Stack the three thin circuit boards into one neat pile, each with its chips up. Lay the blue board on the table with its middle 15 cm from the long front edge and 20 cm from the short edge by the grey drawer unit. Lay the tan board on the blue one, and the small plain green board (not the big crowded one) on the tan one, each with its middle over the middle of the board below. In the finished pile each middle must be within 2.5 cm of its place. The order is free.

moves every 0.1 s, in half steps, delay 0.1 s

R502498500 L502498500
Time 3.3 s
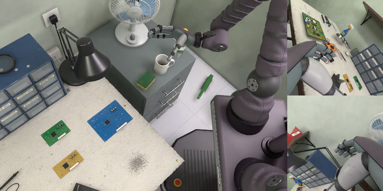C563 R537709409417516447445488582114t515476637i521609641m504609641r487610636l472611618e624622411 L493734235462520590589483541114t515524637i521391641m504391641r487390636l472389618e582645209

Rm500498500
Ri498500500m500476498r500488501l500497502
Ri496500500m501443479r501451491l498472508
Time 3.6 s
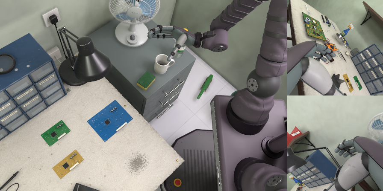C563 R537709409417516447445488582114t515476637i521609641m504609641r487610636l472611618e624622411 L493734235462520590589483541114t515524637i521391641m504391641r487390636l472389618e582645209

Ri495500500m502435453r502430464l501433494
Ri496500500m502458447r503443438l505426459
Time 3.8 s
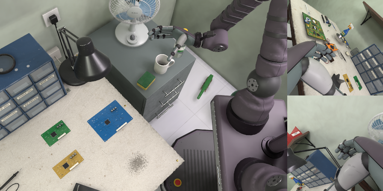C563 R537709409417516447445488582103t515476637i519609641m504578635r488589636l471601623e624622410 L493734235462520590589483541114t515524637i521391641m504391641r487390636l472389618e582645209

Rm502484465r502474453l506458441
Rl504490458
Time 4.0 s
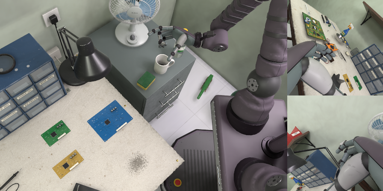C563 R537709409417516447445488582084t515475637i516609641m506538595r490537598l473541609e624622410 L493734235462520590589483541114t515524637i521391641m504391641r487390636l472389618e582645209

Rm500499495r501499492l502501484
Rt500501500i500499500r500501493l501501493
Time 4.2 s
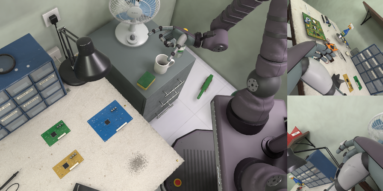C563 R537709409417516447445488582082t515475637i515609641m507535582r491532577l477531569e624622410 L493734235462520590589483541114t515524637i521391641m504391641r487390636l472389618e582645209

R499506494498496496500t500511502i500488500r500501495
R494514481495492491500t500514502i500488500
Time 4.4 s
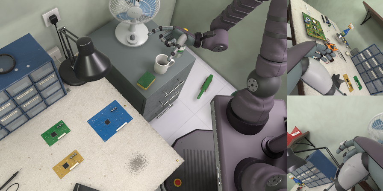C563 R537709409417516447445488582082t515475637i515609641m506535580r491532572l478531565e624622410 L493734235462520590589483541114t515524637i521391641m504391641r487390636l472389618e582645209

R483528464489484479500t500515502i500488500
R473540447486474468500i500488500
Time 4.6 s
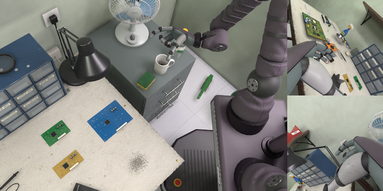C563 R537709408418517446444489582073t515481638i515602641m506535580r491532570l478532563e624622411 L493734235462520590589483541114t515524637i521391641m504391641r487390636l472389618e582645209

R466550436483464458500i500488500
R461556432480460452500i500488500
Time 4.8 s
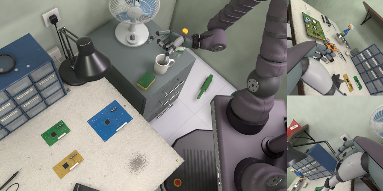C563 R535713404423521440438497578057t515492642i515592641m506535580r491532570l478532562e623622410 L493734235462520590589483541114t515524637i521391641m504391641r487390636l472389618e582645209

R461558430481456448500t500504498i500488500
R459558431483454448500t500509499i500488500
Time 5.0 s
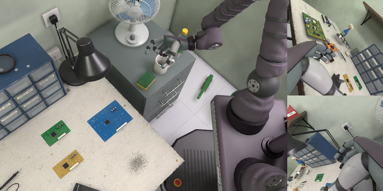C563 R533716399430525433432506573052t515494641i515586641m506535580r491532570l478532562e621622410 L493734235462520590589483541114t515524637i521391641m504391641r487390636l472389618e582645209

R455560427488452449500t500511500i500488500
R450564424490452451500t500511500i500489500
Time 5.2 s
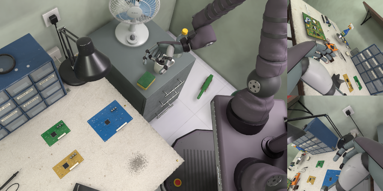C563 R530723391447530421424523560042t515498640i515576641m506535580r491532570l478532562e618623411 L493734235462520590589483541114t515524637i521391641m504391641r487390636l472389618e582645209

R439568419498454454500t500509500i500495500
R428572412507458461500t500507500i500497500
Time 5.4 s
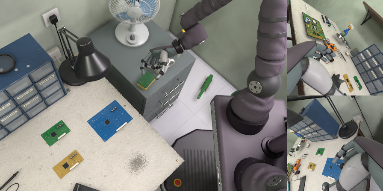C563 R527728385462533413420536548032t515505640i515569641m506535580r491532570l478532562e613625413 L493734235462520590589483541114t515524637i521391641m504391641r487390636l472389618e582645209

R416570408521468471500t500507500
R408566407532480482500t500508500
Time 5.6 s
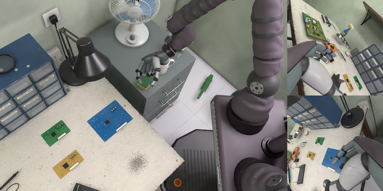C563 R523734378478537410420546538025t515511640i515567641m506535580r491532570l478532562e605628414 L493734235462520590589483541114t515524637i521391641m504391641r487390636l472389618e582645209

R402556412546494494500t500500499i500495499r500500499
R399548418555508505500t500503500i500499500r501500500
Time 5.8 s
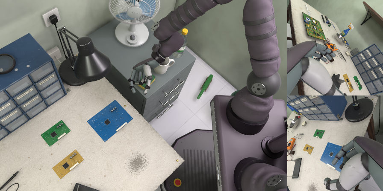C563 R516740371487544411420548535020t515515640i515566641m506535580r491532570l478532562e597631413 L493734235462520590589483541114t515524637i521391641m504391641r487390636l472389618e582645209

R402546424560518513500i500497499
R407548431563526516500t500508499i500495498m500500497r500500498l500501498e425554499
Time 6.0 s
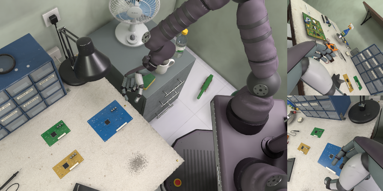C563 R507745364487555418420543541019t515515639i515563640m506535580r491532570l478532562e590633410 L493734235462520590589483541114t515524637i521391641m504391641r487390636l472389618e582645209

R418556438561532519500t500501500i500502500m500500501r499500500l500500501e411574499 L502498502
R424564443559534519500m500500501l500500501e391588480
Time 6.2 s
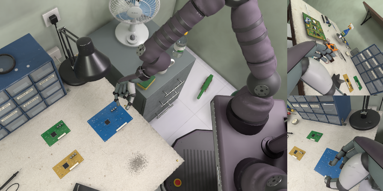C563 R499750359481568429421532552014t515519640i515562639m506535579r492532569l478532562e584636408 L493734235462520590589483541114t515524637i521391641m504391641r487390636l472389618e582645209

R439568451551532520500
R457570461538526515500
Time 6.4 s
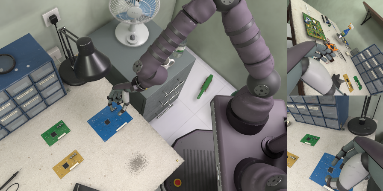C563 R492755355472577443424519563016t515519640i515564640m506535580r491532569l478532563e576642408 L493734235462520590589483541114t515524637i521391641m504391641r487390636l472389618e582645209

R477566475526520511500
R488558487
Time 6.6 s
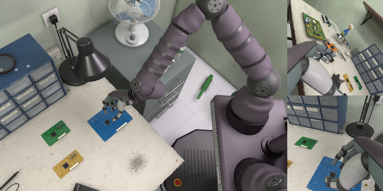C563 R487761352464582455429507570017t515518640i515565640m506535580r491532570l478532563e568648404 L493734235462520590589483541114t515524637i521391641m504391641r487390636l472389618e582645209

R495544495
hold
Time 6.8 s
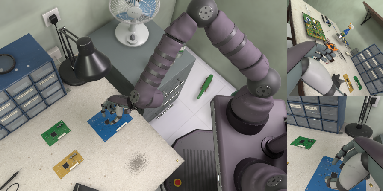C563 R486765351461583460431503573017t515518640i515565640m506535580r491532570l478532563e563653402 L493734235462520590589483541114t515524637i521391641m504391641r487390636l472389618e582645209

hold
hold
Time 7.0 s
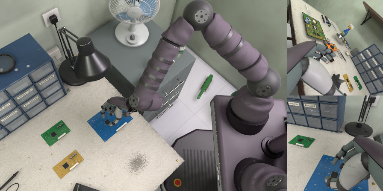C563 R485769350460583462433501574017t515518640i515565640m506535580r491532570l478532563e561656401 L493734235462520590589483541114t515524637i521391641m504391641r487390636l472389618e582645209

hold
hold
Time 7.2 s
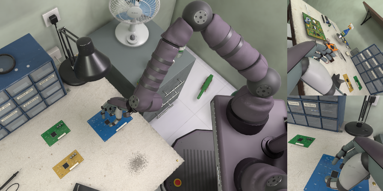C563 R485769350460583462433501574017t515518640i515565640m506535580r491532570l478532563e561656401 L493734235462520590589483541114t515524637i521391641m504391641r487390636l472389618e582645209

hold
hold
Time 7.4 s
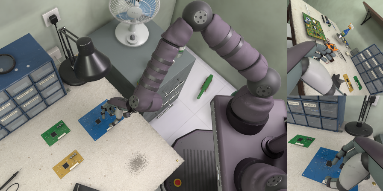C563 R485769350460583462433501574017t515518640i515565640m506535580r491532570l478532563e561656401 L493734235462520590589483541114t515524637i521391641m504391641r487390636l472389618e582645209

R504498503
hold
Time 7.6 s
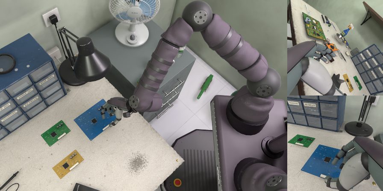C563 R485769350460583462433501574017t515518640i515565640m506535580r491532570l478532563e561656401 L493734235462520590589483541114t515524637i521391641m504391641r487390636l472389618e582645209

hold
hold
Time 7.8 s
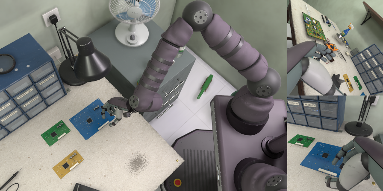C563 R485769351460583462433501574017t515518640i515565640m506535580r491532570l478532563e561656401 L493734235462520590589483541114t515524637i521391641m504391641r487390636l472389618e582645209

R500498502
R486500504
R467502508
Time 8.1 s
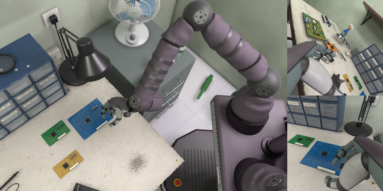C563 R485769351460583462433501574017t515518640i515565640m506535580r491532570l478532563e561656401 L493734235462520590589483541114t515524637i521391641m504391641r487390636l472389618e582645209

R443508513498500502500
R424512520e482534498
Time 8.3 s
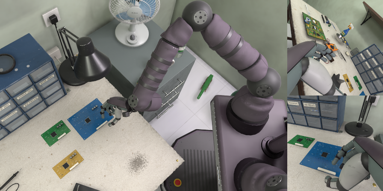C563 R483770351460583462433501574017t515518640i515565640m506535580r491532570l478532563e560657401 L493734235462520590589483541114t515524637i521391641m504391641r487390636l472389618e582645209

R412514523e477542497
R408516526498502502500
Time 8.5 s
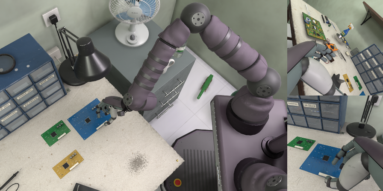C563 R478770352460583462433501574017t515518640i515565640m506535580r491532570l478532563e559659400 L493734235462520590589483541114t515524637i521391641m504391641r487390636l472389618e582645209

R426526521
R447536515
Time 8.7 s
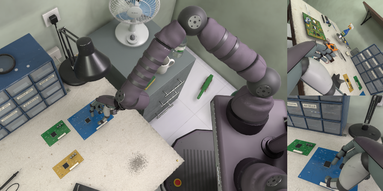C563 R472771354459583461433501574017t515518640i515565640m506535580r491532570l478532563e557662400 L493734235462520590589483541114t515524637i521391641m504391641r487390636l472389618e582645209

R471538510
R487530506
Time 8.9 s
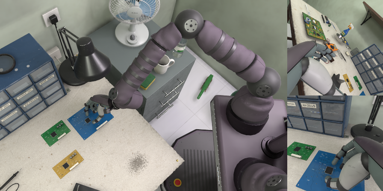C563 R466774355459582461433502574017t515518640i515565640m506535580r491532570l478532563e555666399 L493734235462520590589483541114t515524637i521391641m504391641r487390636l472389618e582645209

R496518502
hold
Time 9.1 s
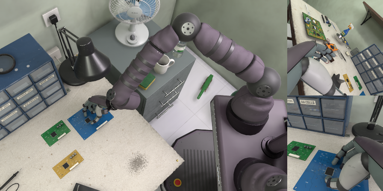C563 R463777356459582461433502574017t515518640i515565640m506535580r491532570l478532563e554668399 L493734235462520590589483541114t515524637i521391641m504391641r487390636l472389618e582645209

Rt499501500
hold
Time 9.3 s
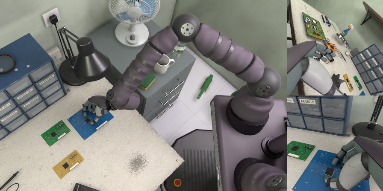C563 R463778356458582461433501574017t516518640i515565640m506535580r491532570l478532563e554669399 L493734235462520590589483541114t515524637i521391641m504391641r487390636l472389618e582645209

hold
Rt499505500i500497501
R502504502
Rt499505500i500496501
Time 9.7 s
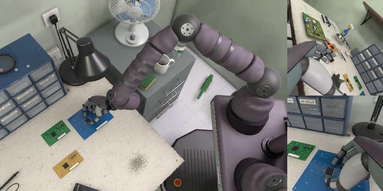C563 R463778356458582461433501574016t516518640i515564640m506535580r491532570l478532563e554669399 L493734235462520590589483541114t515524637i521391641m504391641r487390636l472389618e582645209

Rt499505500i500495500
R504504498i499495500
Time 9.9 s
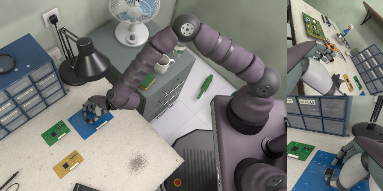C563 R463778356458582461433501574012t516522640i516562641m506535580r491532570l478532563e554669399 L493734235462520590589483541114t515524637i521391641m504391641r487390636l472389618e582645209

Rt499505500i499494500
Rt499505500i500495500
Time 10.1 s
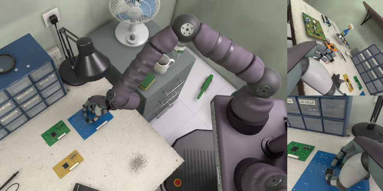C563 R463778356458582461433501574008t516524640i515560641m506535580r491532570l478532563e554669399 L493734235462520590589483541114t515524637i521391641m504391641r487390636l472389618e582645209

Rt499505500i500494500
Rt500505500i500494500
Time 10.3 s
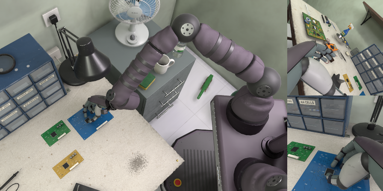C563 R463778356458582462433501574004t516527640i515557641m506535580r491532570l478532563e554669399 L493734235462520590589483541114t515524637i521391641m504391641r487390636l472389618e582645209

Rt499505500i499494500
Rt499505499i499494499
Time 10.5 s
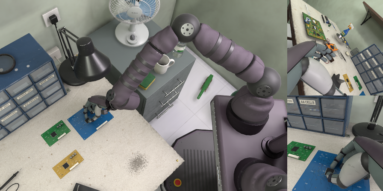C563 R463778356458582461433501574000t516529640i515554641m506535580r491532570l478532563e554669399 L493734235462520590589483541114t515524637i521391641m504391641r487390636l472389618e582645209

Rt499500499i500493499
Rt500504498i501496498
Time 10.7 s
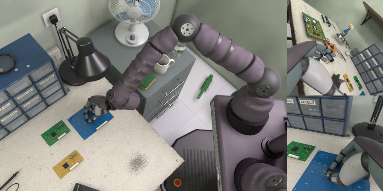C563 R463777356458582461433501574000t515531640i515551641m506535580r491532570l478532563e554669399 L493734235462520590589483541114t515524637i521391641m504391641r487390636l472389618e582645209

R508506497t500509498i501493497m500500497r500500498l500500498
R517504488t501513497i502490495m500500496r500500496l500500497
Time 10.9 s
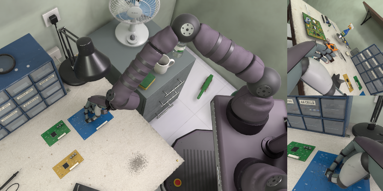C563 R463778356458582462433501574000t515530640i515550641m506535580r491532570l478532563e554669399 L493734235462520590589483541114t515524637i521391641m504391641r487390636l472389618e582645209

R527504474m500500496l500500497
R543504454m500500496r500501496l500501497
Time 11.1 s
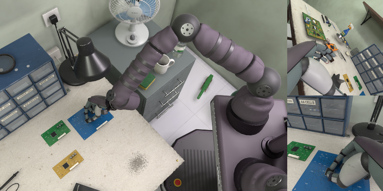C563 R463778356458582462433501574000t516531640i515551641m507535577r491532568l478532561e554669399 L493734235462520590589483541114t515524637i521391641m504391641r487390636l472389618e582645209

R557504436m500500496r500501496l500501497
R569504421
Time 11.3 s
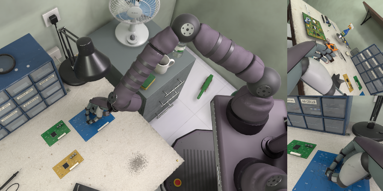C563 R465778353458582462433501575000t516531640i516551641m507535575r491533565l478532559e554668398 L493734235462520590589483541114t515524637i521391641m504391641r487390636l472389618e582645209

R579504409t500511497m500500496r500501497l500501497e489502473
R585504405
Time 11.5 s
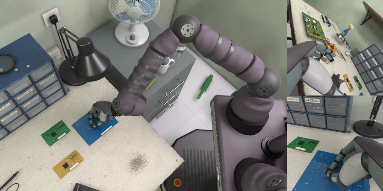C563 R470778348458582462433501575000t516532640i516551641m507535573r491533563l478533557e553668396 L493734235462520590589483541114t515524637i521391641m504391641r487390636l472389618e582645209

R586504402m500500496r500501497l500501497
R588504400
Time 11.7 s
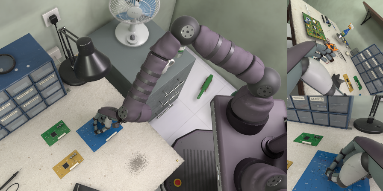C563 R476778341458582462433501575000t516532640i516551641m507535570r491534561l478534555e552667394 L493734235462520590589483541114t515524637i521391641m504391641r487390636l472389618e582645209

R588504402m500501497r500501497l500501498
R588504402
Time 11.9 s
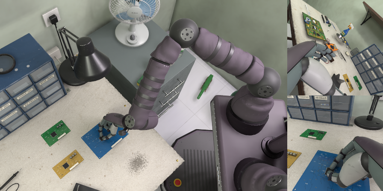C563 R482778333458582462433501575000t516532640i516552641m507535568r491535559l478534554e551668391 L493734235462520590589483541114t515524637i521391641m504391641r487390636l472389618e582645209

R588504402
R587504404m500501499r500501500l499501499e478522440
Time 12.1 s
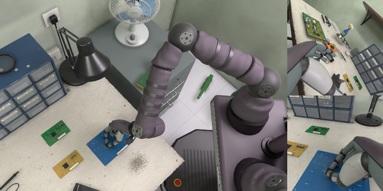C563 R489778326458582462433501575000t516532640i516552641m507536566r491535558l478535553e550668387 L493734235462520590589483541114t515524637i521391641m504391641r487390636l472389618e582645209

R583504409e480522438
R575504420
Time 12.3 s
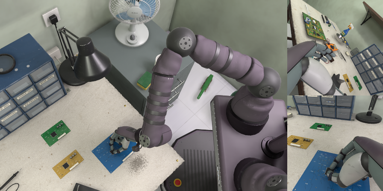C563 R495778318458582462433501575000t516532640i516552641m507537566r491536557l477535552e548669382 L493734235462520590589483541114t515524637i521391641m504391641r487390636l472389618e582645209

R562504432
R550504449
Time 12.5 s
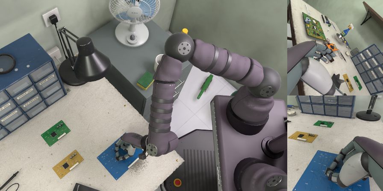C563 R501778312458582462433501575000t516532640i516552641m507537566r491536558l477536552e547670377 L493734235462520590589483541114t515524637i521391641m504391641r487390636l472389618e582645209

R537504461
R527504474
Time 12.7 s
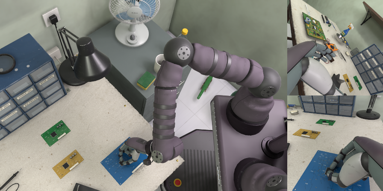C563 R504778307458582462433501575000t516532640i516552641m507537565r491536558l477536552e546671374 L493734235462520590589483541114t515524637i521391641m504391641r487390636l472389618e582645209

hold
hold
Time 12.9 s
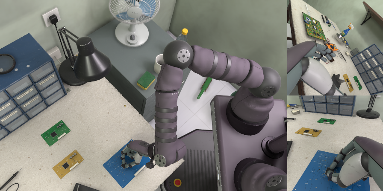C563 R506778305458582462433501575000t516532640i516552641m507537565r491536558l477536552e546671371 L493734235462520590589483541114t515524637i521391641m504391641r487390636l472389618e582645209

hold
hold
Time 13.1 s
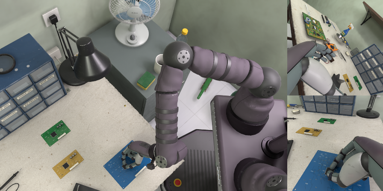C563 R507778304458582462433501575000t516532640i516552641m507537565r491536558l477536552e546671371 L493734235462520590589483541114t515524637i521391641m504391641r487390636l472389618e582645209

R506502499t500510497
R506500499t500500499i500498498m500500502r500499502l501499502
R506496499t499482501i499517500m500498509r500498506l501497507
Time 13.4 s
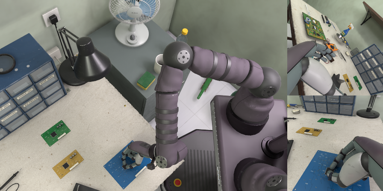C563 R507778304458582462433501575000t516532640i516552641m507537566r491536558l477536552e546671371 L493734235462520590589483541114t515524637i521391641m504391641r487390636l472389618e582645209

R502488500t499470500i499530500m500499509r501495509l500498507
R488470501t499468500i500532500m500499510r501497509l500497507
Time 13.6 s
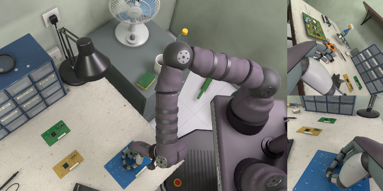C563 R507778304458582461433501574010t516523640i515561641m507536571r491534562l478533557e546671371 L493734235462520590589483541114t515524637i521391641m504391641r487390636l472389618e582645209

R468454504i501521499m500500507r500499506l500499505
R434448506t500494499i500506499
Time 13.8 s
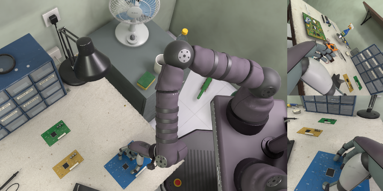C563 R507776304459582461433501574038t515505640i515580641m507536576r492532567l477533560e546670371 L493734235462520590589483541114t515524637i521391641m504391641r487390636l472389618e582645209

R404452506498500502500t500501500i500499500e509482525
R380464507e503500522
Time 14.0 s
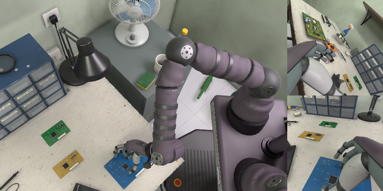C563 R503772304458582461433501574048t515498639i515587640m507535580r491532569l477532563e547667373 L493734235462520590589483541114t515524637i521391641m504391641r487390636l472389618e582645209

R366476507498498502500i500498500e496516515
R360486510i500499500e493524505
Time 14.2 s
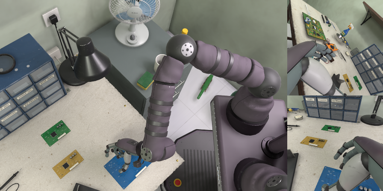C563 R494769304458582461433501574046t515500640i515585640m507536580r491532570l477532563e548667374 L493734235462520590589483541114t515524637i521391641m504391641r487390636l472389618e582645209

R358494510498498502500e488536498
R358502510499498504500e484548488
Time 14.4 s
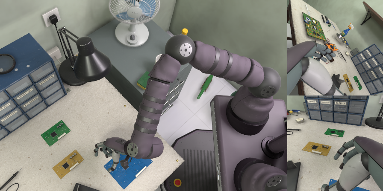C563 R480768305458582461433501574045t515500640i515584640m507536580r491532570l477532563e547668375 L493734235462520590589483541114t515524637i521391641m504391641r487390636l472389618e582645209

R360508510e482558482
R374514510
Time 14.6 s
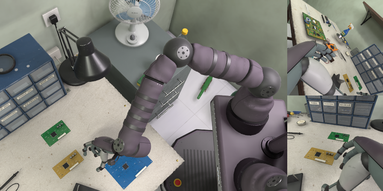C563 R469768305458581460432501574045t515500640i515584640m507536580r491532570l477532563e546671375 L493734235462520590589483541114t515524637i521391641m504391641r487390636l472389618e582645209

R392518508
R418520506
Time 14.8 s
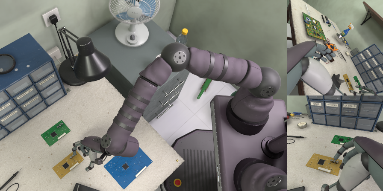C563 R461769306458581460432501574045t515500640i515584640m507536580r491532570l477532563e545676373 L493734235462520590589483541114t515524637i521391641m504391641r487390636l472389618e582645209

R442520503
R468514502
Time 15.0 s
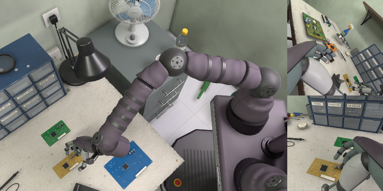C563 R452771307457581460432501574045t515500640i515584640m507536580r491532570l477532563e543680371 L493734235462520590589483541114t515524637i521391641m504391641r487390636l472389618e582645209

R486508502
hold
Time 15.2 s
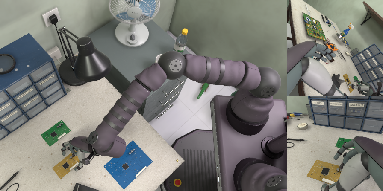C563 R449772307457581460432501573045t515500640i515584640m507536580r491532570l477532563e543683370 L493734235462520590589483541114t515524637i521391641m504391641r487390636l472389618e582645209

hold
hold
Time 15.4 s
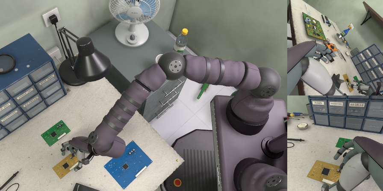C563 R449773307457581460432501574045t515500640i515584640m507536580r491532570l477532563e543683369 L493734235462520590589483541114t515524637i521391641m504391641r487390636l472389618e582645209

R500514502
R499526504500502500500
R499534504
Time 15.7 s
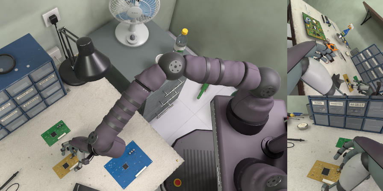C563 R449773307457581460432500574045t515500640i515584640m507536580r491532570l477532563e543684369 L493734235462520590589483541114t515524637i521391641m504391641r487390636l472389618e582645209

R499528504
R500518502
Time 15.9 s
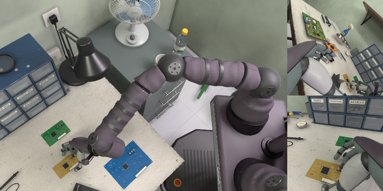C563 R448776307457581460433501574045t515500640i515584640m507536580r491532570l477532563e542686368 L493734235462520590589483541114t515524637i521391641m504391641r487390636l472389618e582645209

hold
hold
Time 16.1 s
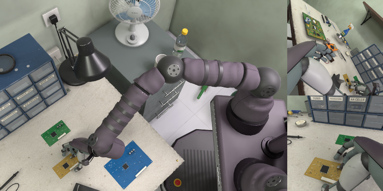C563 R448778307457581460433501574045t515500640i515584640m507536580r491532570l477532563e542687368 L493734235462520590589483541114t515524637i521391641m504391641r487390636l472389618e582645209

hold
Rt500511500i500488500
hold
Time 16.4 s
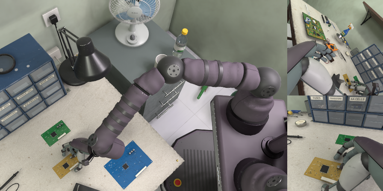C563 R448778307457581460433501574045t515500640i515584640m507536580r491532570l477532563e542687368 L493734235462520590589483541114t515524637i521391641m504391641r487390636l472389618e582645209

R502500502i500488500
Rt500505500i500489500
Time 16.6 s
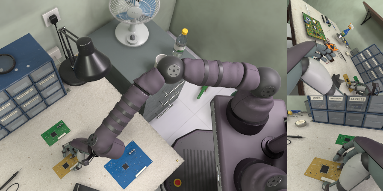C563 R448778307457581460433500574033t516507640i515575640m507536580r491532570l477532563e542687368 L493734235462520590589483541114t515524637i521391641m504391641r487390636l472389618e582645209

Rt500495500i500498500
Rt500499500i500495498m500500498r500500498l500500498
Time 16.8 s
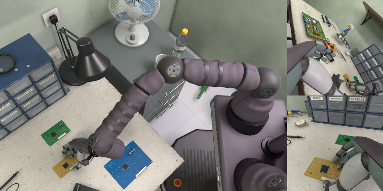C563 R448778307457581460433500574031t516508640i515573641m507536580r491532570l477532563e542687368 L493734235462520590589483541114t515524637i521391641m504391641r487390636l472389618e582645209

Rt500505500i501491497m500500496r500500496l500500497
Rm500500496
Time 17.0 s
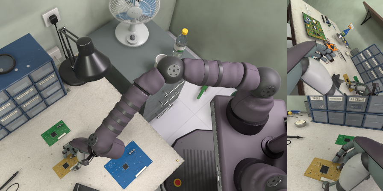C563 R448778307457581461433500574033t516506640i515572641m507536580r491532569l477532562e542687368 L493734235462520590589483541114t515524637i521391641m504391641r487390636l472389618e582645209

Rt499511499i500488498m500500496r500501496l500501497
Rm500500496r500501496l500501497
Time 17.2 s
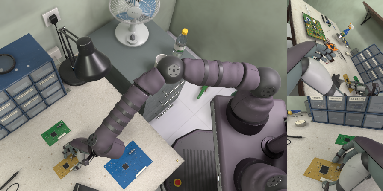C563 R448778307457581460433500574032t516506640i516571640m507536576r491532566l477532560e542687368 L493734235462520590589483541114t515524637i521391641m504391641r487390636l472389618e582645209

Rm500500496l500501497
Ri501487497m500500496r500501497l500501497
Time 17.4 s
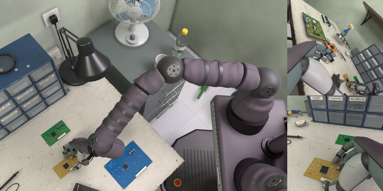C563 R448778307457581460433500574031t516507640i515571641m507536574r491533564l477533558e542687368 L493734235462520590589483541114t515524637i521391641m504391641r487390636l472389618e582645209

hold
Rm500500496r500501497l500501497
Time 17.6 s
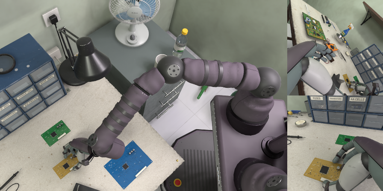C563 R448778307457581460433500574031t516508640i515571641m507536571r491533562l477534556e542687368 L493734235462520590589483541114t515524637i521391641m504391641r487390636l472389618e582645209

hold
R502494502m500501497r500501498l500501497
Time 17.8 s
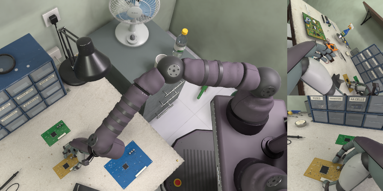C563 R448778307457581460433500574031t516508640i515571641m507536569r491534560l477534555e542687368 L493734235462520590589483541114t515524637i521391641m504391641r487390636l472389618e582645209

R502484502
R506468501m500502498r500502499
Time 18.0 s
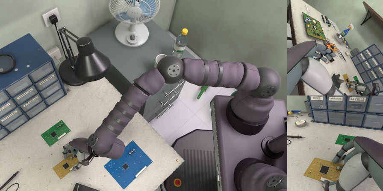C563 R448778307457581460433500574031t516508640i515571641m507536567r491535559l477535553e542687368 L493734235462520590589483541114t515524637i521391641m504391641r487390636l472389618e582645209

R514452502
R536446501
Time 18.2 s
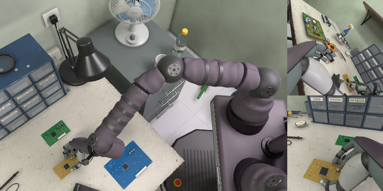C563 R448776307457581460433501574027t516510639i515568640m507537566r491536558l477535552e542686368 L493734235462520590589483541114t515524637i521391641m504391641r487390636l472389618e582645209

R565446502498500500500
R597458504498500498500e517438540
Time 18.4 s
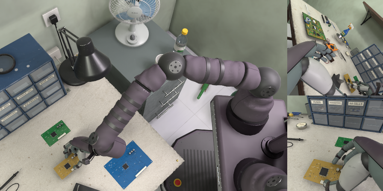C563 R450772307457581460433501574028t515510639i515567640m507538565r491537558l477535552e543682369 L493734235462520590589483541114t515524637i521391641m504391641r487390636l472389618e582645209

R619474503e519442542
R634486505496498497500
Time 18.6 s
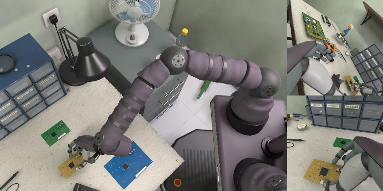C563 R456769307457581460433501574028t515510639i515567640m507538565r491537558l477535552e544677372 L493734235462520590589483541114t515524637i521391641m504391641r487390636l472389618e582645209

R640494505496498497500
R642496504495500495500
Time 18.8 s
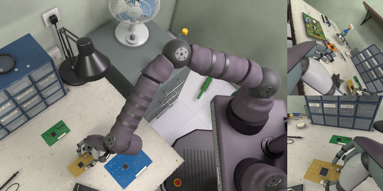C563 R466767307457581459433502574028t515510639i515567640m507538565r491537558l477535552e546673376 L493734235462520590589483541114t515524637i521391641m504391641r487390636l472389618e582645209

R646498504495500495500e517464522
R643500502e514470518
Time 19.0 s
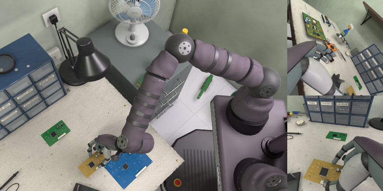C563 R474767307458580458432503574028t515510639i515567640m507538565r491537558l477535552e547668378 L493734235462520590589483541114t515524637i521391641m504391641r487390636l472389618e582645209

R644502504498498496500e512476513
R633510503498498496500e506486503
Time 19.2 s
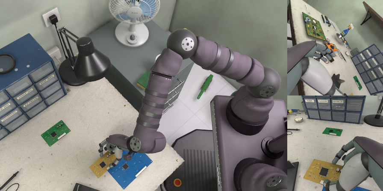C563 R489767307459581457433505574028t515510639i515567640m507538565r491537558l477535552e549666380 L493734235462520590589483541114t515524637i521391641m504391641r487390636l472389618e582645209

R619522503e499498494
R591534503498500498500e491516489
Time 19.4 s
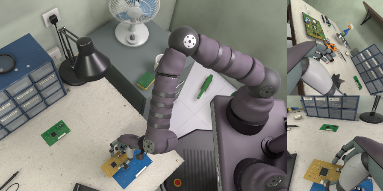C563 R499767308460581456432506573028t515510639i515567640m507538565r491537558l477535552e550664380 L493734235462520590589483541114t515524637i521391641m504391641r487390636l472389618e582645209

R561540502e486528488
R534538502
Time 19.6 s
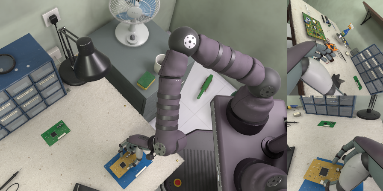C563 R508770308461581456432507573028t515510639i515567640m507538565r491537558l477535552e549665380 L493734235462520590589483541114t515524637i521391641m504391641r487390636l472389618e582645209

R516532502
R508524501
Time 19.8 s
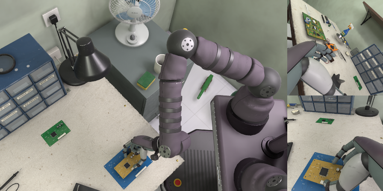C563 R511773308461580456433507573028t515510639i515567640m507538565r491537558l477535552e548667379 L493734235462520590589483541114t515524637i521391641m504391641r487390636l472389618e582645209

hold
hold
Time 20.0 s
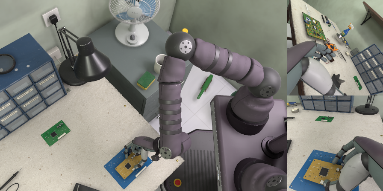C563 R512776308461581456432507573028t515510639i515567640m507538565r491537558l477535552e547669378 L493734235462520590589483541114t515524637i521391641m504391641r487390636l472389618e582645209

hold
hold
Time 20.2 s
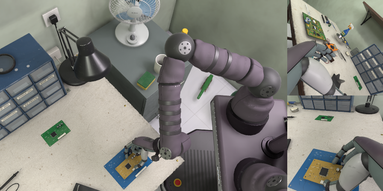C563 R512776308461581456432507573028t515510639i515567640m507538565r491537558l477535552e547669378 L493734235462520590589483541114t515524637i521391641m504391641r487390636l472389618e582645209

R502496502i500492498
R502494502t500502500i500499499m500499503r500498502l500499502
R500490502t500493501i500512501m500499507r500498506l501497506
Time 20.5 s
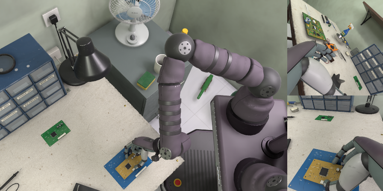C563 R512776308461581456432507573028t515510640i515567640m507538565r491537558l477535552e547669378 L493734235462520590589483541114t515524637i521391641m504391641r487390636l472389618e582645209

R498484502t500486500i500520501m500497510r500496509l500498508
R483470508t500486500i500519501m500499508r500497509l500499507
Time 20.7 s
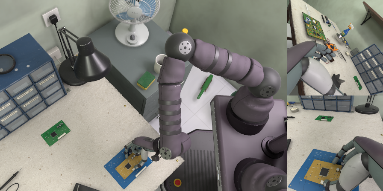C563 R512776308461581456432507573028t515510640i515568640m507537567r491535559l477534553e547669378 L493734235462520590589483541114t515524637i521391641m504391641r487390636l472389618e582645209

R464458517m500499507r500499506l500499505
R431450531r500500503
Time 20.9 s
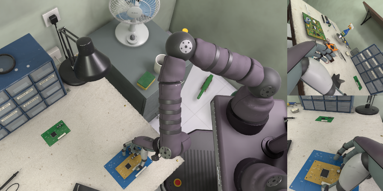C563 R511774308461581456432507573048t515497640i515586641m507535575r491532567l478533560e548668379 L493734235462520590589483541114t515524637i521391641m504391641r487390636l472389618e582645209

R403452543500500502500m500500503e524470543
R379464551502500502500e518484544
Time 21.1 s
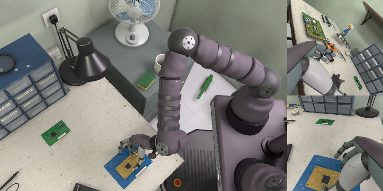C563 R507771310461581456432507573052t515495640i515589641m507535579r491532570l478532562e549664381 L493734235462520590589483541114t515524637i521391641m504391641r487390636l472389618e582645209

R368476555502500504500e511498537
R364486559502500504500e503510528
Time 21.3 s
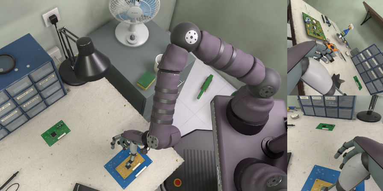C563 R498767313460581456432507573052t515495640i515589641m507535580r491532570l478531563e551662384 L493734235462520590589483541114t515524637i521391641m504391641r487390636l472389618e582645209

R360492560502500504500e499520520
R360494560502500504500e494528515
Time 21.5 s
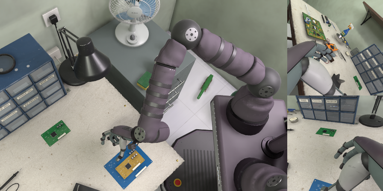C563 R490766316460581457432506573052t515495640i515589641m507535580r491532570l478531563e552663387 L493734235462520590589483541114t515524637i521391641m504391641r487390636l472389618e582645209

R360496560503500506500
R362500560
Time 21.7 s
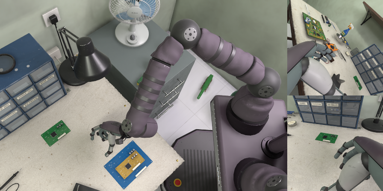C563 R476766322459581457432505573052t515495640i515589641m507535580r491532570l478531563e551665388 L493734235462520590589483541114t515524637i521391641m504391641r487390636l472389618e582645209

R362502560503500506500
R362508560
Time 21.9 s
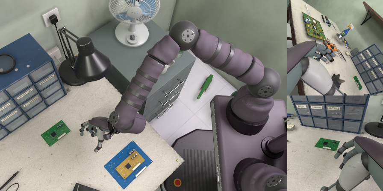C563 R465766327458581458432503573052t515495640i515589641m507535580r491532570l478531563e550667389 L493734235462520590589483541114t515524637i521391641m504391641r487390636l472389618e582645209

R364514559502500504500e476572487
R378522554
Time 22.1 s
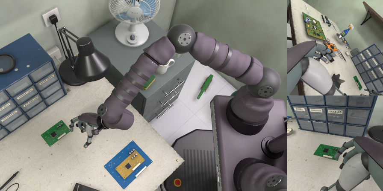C563 R453766331458581459432502573052t515495640i515589641m507535580r491532570l478531563e549671388 L493734235462520590589483541114t515524637i521391641m504391641r487390636l472389618e582645209

R393528546
R420528534
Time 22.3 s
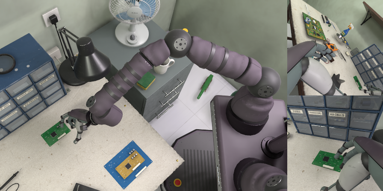C563 R443768336457581459432501573052t515495640i515589641m507535580r491532570l478531563e547677387 L493734235462520590589483541114t515524637i521391641m504391641r487390636l472389618e582645209

R443524525
R468516514
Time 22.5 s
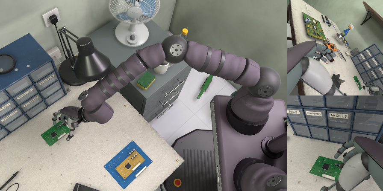C563 R435770339457581459432501573052t515495640i515589641m507535580r491532570l478531563e545683385 L493734235462520590589483541114t515524637i521391641m504391641r487390636l472389618e582645209

hold
R496502502500502502500
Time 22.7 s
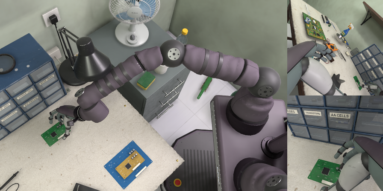C563 R431772341457581459432501573052t515495640i515589641m507535580r491532570l478531563e545687384 L493734235462520590589483541114t515524637i521391641m504391641r487390636l472389618e582645209

hold
hold
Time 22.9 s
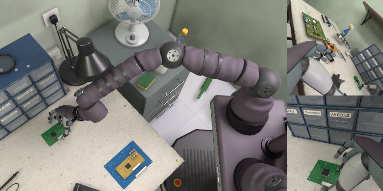C563 R431773341457580459432501573052t515495640i515589641m507535580r491532570l478531563e544688384 L493734235462520590589483541114t515524637i521391641m504391641r487390636l472389618e582645209

hold
R502514502
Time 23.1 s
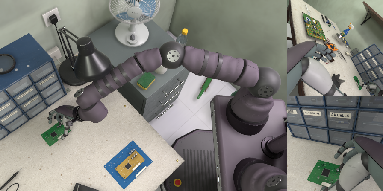C563 R431773341456580460433501574052t515495640i515589641m507535580r491532570l478531563e544688383 L493734235462520590589483541114t515524637i521391641m504391641r487390636l472389618e582645209

R502528502
R500534502
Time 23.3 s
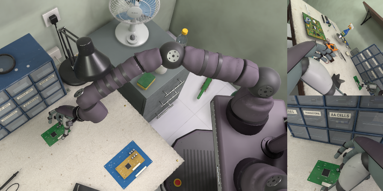C563 R431773341456580460433500574052t515495640i515589641m507535580r491532570l478531563e544688383 L493734235462520590589483541114t515524637i521391641m504391641r487390636l472389618e582645209

R500530502
hold
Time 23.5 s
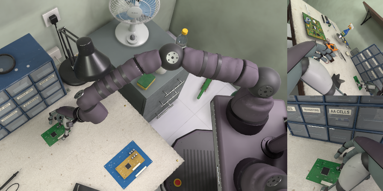C563 R431776341456580460433501574052t515495640i515589641m507535580r491532570l478531563e544690382 L493734235462520590589483541114t515524637i521391641m504391641r487390636l472389618e582645209

R502508502
hold
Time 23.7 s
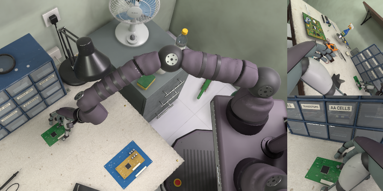C563 R430778341456580460433501574052t515495640i515589641m507535580r491532570l478531563e544691382 L493734235462520590589483541114t515524637i521391641m504391641r487390636l472389618e582645209

hold
Rt500511500i500489500
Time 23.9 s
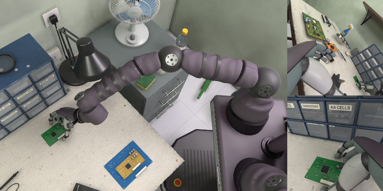C563 R430778341456580460433500574052t515495640i515588641m507535580r491532570l478531563e544691382 L493734235462520590589483541114t515524637i521391641m504391641r487390636l472389618e582645209

hold
Rt500511500i500489500
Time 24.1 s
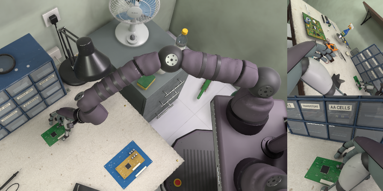C563 R430778341456580460433500574049t515497640i515587641m507535580r491532570l478531563e544691382 L493734235462520590589483541114t515524637i521391641m504391641r487390636l472389618e582645209

Rt500508500i500487500
Rt499503500i499495499
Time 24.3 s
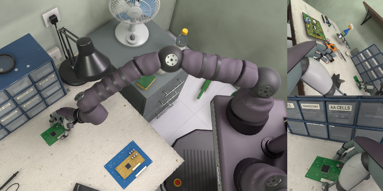C563 R430778341456580460433500574038t516504640i515580641m507535580r491532570l478531563e544691382 L493734235462520590589483541114t515524637i521391641m504391641r487390636l472389618e582645209

Rt500499500i500495498m500500499r500500499l500500499
Rt500504500i500491498m500500496r500501497l500501497
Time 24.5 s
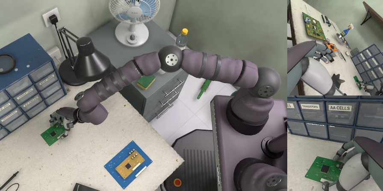C563 R430778341456580460433500574037t516505640i515579642m507535580r491532570l478531563e544691382 L493734235462520590589483541114t515524637i521391641m504391641r487390636l472389618e582645209

Rt500507500i501489498r500500496l500500497
Rt499508500m500500496r500500496l500500497
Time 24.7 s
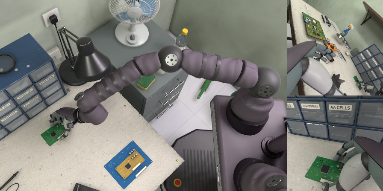C563 R430778341456580460433500574038t516504640i515578641m507535578r491532569l478532561e544691382 L493734235462520590589483541114t515524637i521391641m504391641r487390636l472389618e582645209

Rt499511499i500487498m500500496r500501496l500501497
Rm500500496r500501497l500501497
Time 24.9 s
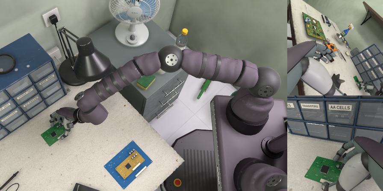C563 R430778341456580460433500574038t516504640i516578641m507535576r491532566l478532559e544691382 L493734235462520590589483541114t515524637i521391641m504391641r487390636l472389618e582645209

Rm500500496r500501497l500501497
Ri501487498m500500496r500501497l500501497
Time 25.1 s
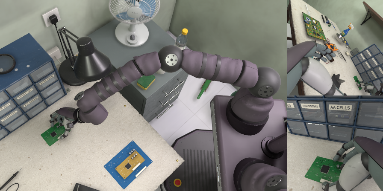C563 R430778341456580460433500574037t516505640i515578641m507535573r491533563l478533557e544691382 L493734235462520590589483541114t515524637i521391641m504391641r487390636l472389618e582645209

hold
Rt499509500m500501496r500501497l500501498
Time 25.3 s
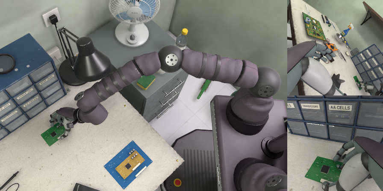C563 R430778341456580460433500574037t516505640i515578641m507536570r491534562l478533555e544691382 L493734235462520590589483541114t515524637i521391641m504391641r487390636l472389618e582645209

R502494500
R502484500m500501498r500501498l499501498
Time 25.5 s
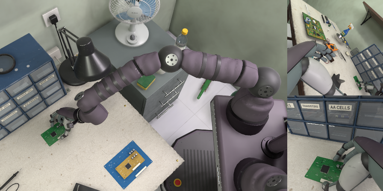C563 R430778341456580460433500574037t516505640i515578641m507536568r491535560l478534554e544691382 L493734235462520590589483541114t515524637i521391641m504391641r487390636l472389618e582645209

R506466499
R512448499
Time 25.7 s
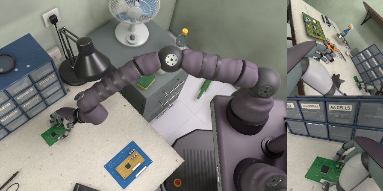C563 R430778341456580460433501574037t516505640i515577641m507537566r491535559l478534553e544691382 L493734235462520590589483541114t515524637i521391641m504391641r487390636l472389618e582645209

R529438490
R556436481
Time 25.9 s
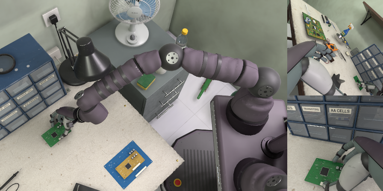C563 R431775341456580460433501574034t515507640i516574641m507537566r491536558l477535552e544688383 L493734235462520590589483541114t515524637i521391641m504391641r487390636l472389618e582645209

R587446467498500498500e522422528
R612464458e523424525
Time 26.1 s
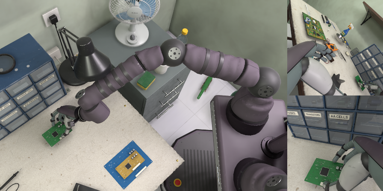C563 R434769339456580460433501574034t515506640i516573641m507537566r491536558l477535552e545683384 L493734235462520590589483541114t515524637i521391641m504391641r487390636l472389618e582645209

R625480454e523434521
R633492449498500498500
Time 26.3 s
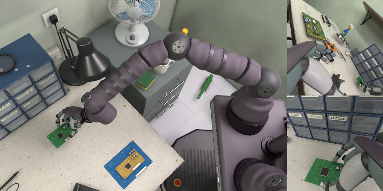C563 R442766336456580459433501574034t515506640i516573641m507537566r491536558l477535552e547676387 L493734235462520590589483541114t515524637i521391641m504391641r487390636l472389618e582645209

R635496449498500496500
R637498449496500497500
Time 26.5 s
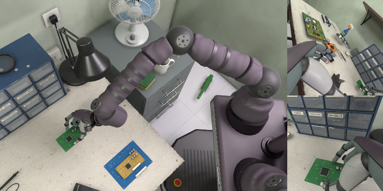C563 R452765332457580459433502574034t515506640i516573641m507537566r491536558l477535552e549671388 L493734235462520590589483541114t515524637i521391641m504391641r487390636l472389618e582645209

R637498449496500497500
R637500449496500497500e512470499
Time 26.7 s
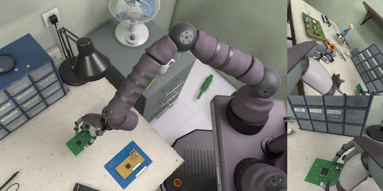C563 R460765329457580458433503574034t515506640i516573641m507537566r491536558l477535552e550667388 L493734235462520590589483541114t515524637i521391641m504391641r487390636l472389618e582645209

R637498449e507476495
R637498449498498496500
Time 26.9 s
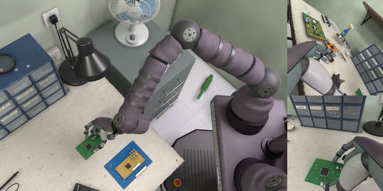C563 R473765324458580457433504574034t515506640i516573641m507537566r491536558l477535552e552664388 L493734235462520590589483541114t515524637i521391641m504391641r487390636l472389618e582645209

R637498449498498496500
R634500447
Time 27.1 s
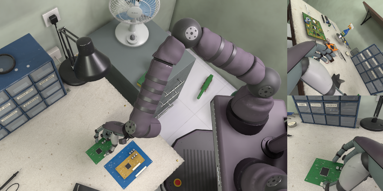C563 R481765321458580457433505574034t515506640i516573641m507537566r491536558l477535552e552662388 L493734235462520590589483541114t515524637i521391641m504391641r487390636l472389618e582645209

R629508450
R616518457e485512464
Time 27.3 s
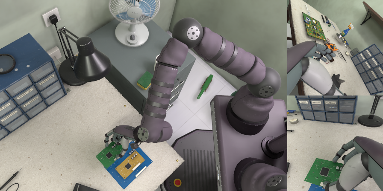C563 R492765316459580456433506574034t515506640i516573641m507537566r491536558l477535552e552660386 L493734235462520590589483541114t515524637i521391641m504391641r487390636l472389618e582645209

R592530466
R564538478
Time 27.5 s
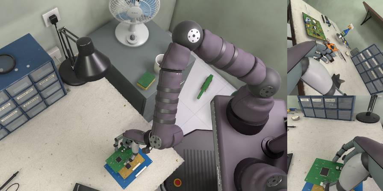C563 R504766311460580456433507574034t515506640i516573641m507537566r491536558l477535552e551661382 L493734235462520590589483541114t515524637i521391641m504391641r487390636l472389618e582645209

R537538487
R518532496
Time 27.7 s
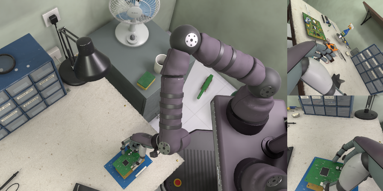C563 R510769309460580456433507574034t515506640i516573641m507537566r491536558l477535552e550663380 L493734235462520590589483541114t515524637i521391641m504391641r487390636l472389618e582645209

R508524499
hold
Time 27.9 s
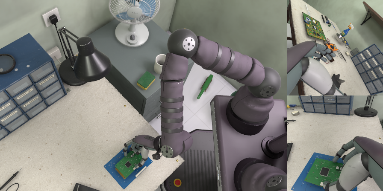C563 R512772308460580456433507574034t515506640i516573641m507537566r491536558l477535552e548666378 L493734235462520590589483541114t515524637i521391641m504391641r487390636l472389618e582645209

hold
hold
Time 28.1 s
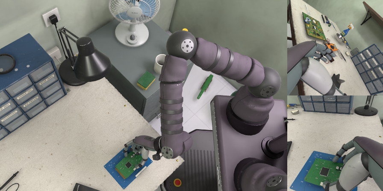C563 R512774308460580456433507574034t515506640i516573641m507537566r491536558l477535552e548667378 L493734235462520590589483541114t515524637i521391641m504391641r487390636l472389618e582645209

hold
R502496502m500501499r500501499l500501500
R502494502t501501501i500499500m500500502r500499502l500500502
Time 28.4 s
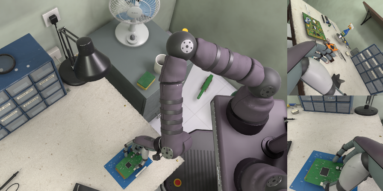C563 R512774308460580456433507574034t515506640i516573641m507537566r491536558l477535552e548667378 L493734235462520590589483541114t515524637i521391641m504391641r487390636l472389618e582645209

R502490502t500488501i499514501m500498508r500497507l501497506
R502484502t500479500i499525500m500499509r500498508l501498506
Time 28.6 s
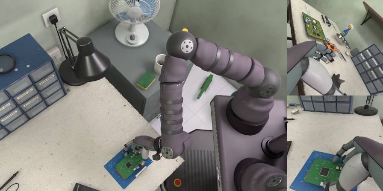C563 R512774308460580456433507574034t515507640i516573641m507537566r491536558l477535552e548667378 L493734235462520590589483541114t515524637i521391641m504391641r487390636l472389618e582645209

R502464504t500480499i500523500m500500508r500499507l500499506
R503444510i500512499m500500507r500499506l500499505
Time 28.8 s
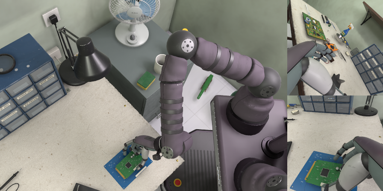C563 R512773308460580456433507574044t515500641i515582642m507535572r491533563l478533556e548666378 L493734235462520590589483541114t515524637i521391641m504391641r487390636l472389618e582645209

R510422533t500497499e540436545
R518414562l500499502
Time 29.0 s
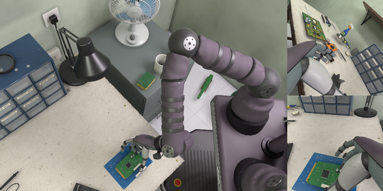C563 R512769308460580456433507574068t515485640i515599641m507536578r491533568l478533561e550663379 L493734235462520590589483541114t515524637i521391641m504391641r487390636l472389618e582645209

R526418592
R530430611
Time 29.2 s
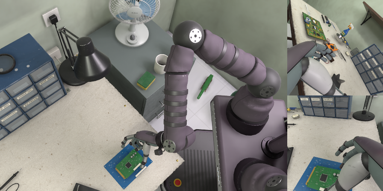C563 R513763312460580456433507574068t515484640i515599641m507535580r491532570l478532562e553657383 L493734235462520590589483541114t515524637i521391641m504391641r487390636l472389618e582645209

R533444617
R532456611e592428575
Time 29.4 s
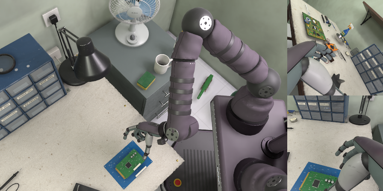C563 R515757320460580456433507574068t515484639i515599641m507535580r491532570l478532562e560650390 L493734235462520590589483541114t515524637i521391641m504391641r487390636l472389618e582645209

R528466593e580444558
R521476572
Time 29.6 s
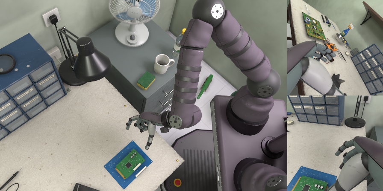C563 R517754327460580456433507574068t515484639i515599641m507535580r491532570l478532562e568643396 L493734235462520590589483541114t515524637i521391641m504391641r487390636l472389618e582645209

R514486545
hold
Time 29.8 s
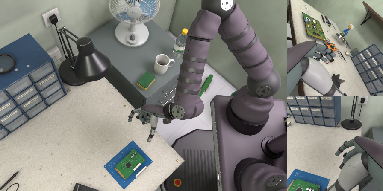C563 R520751336460580455433507573068t515484639i515599641m507535580r491532570l478532562e573640400 L493734235462520590589483541114t515524637i521391641m504391641r487390636l472389618e582645209

hold
hold
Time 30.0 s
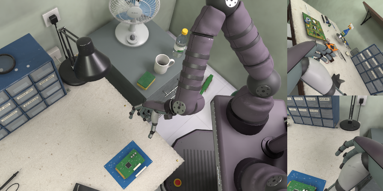C563 R520750338460580455432507573068t515484639i515599641m507535580r491532570l478532562e576638402 L493734235462520590589483541114t515524637i521391641m504391641r487390636l472389618e582645209

hold
hold
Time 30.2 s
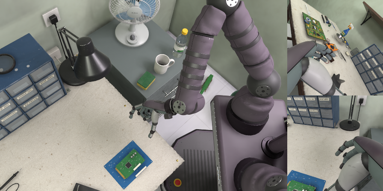C563 R520750338460580456433507573068t515484639i515599641m507535580r491532570l478532562e576638402 L493734235462520590589483541114t515524637i521391641m504391641r487390636l472389618e582645209

hold
hold
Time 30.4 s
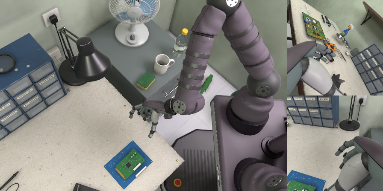C563 R520750338460580456433507574068t515484639i515599641m507535580r491532570l478532562e576638402 L493734235462520590589483541114t515524637i521391641m504391641r487390636l472389618e582645209

hold
hold
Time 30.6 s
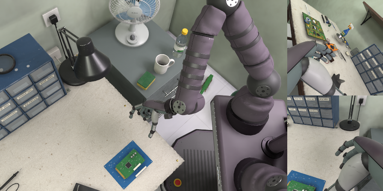C563 R520750338460580456433507574068t515484639i515599641m507535580r491532570l478532562e576638402 L493734235462520590589483541114t515524637i521391641m504391641r487390636l472389618e582645209

hold
hold
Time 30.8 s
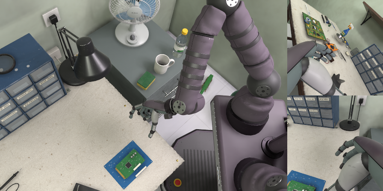C563 R520750338460580456433507574068t515484639i515599641m507535580r491532570l478532562e576638402 L493734235462520590589483541114t515524637i521391641m504391641r487390636l472389618e582645209

done
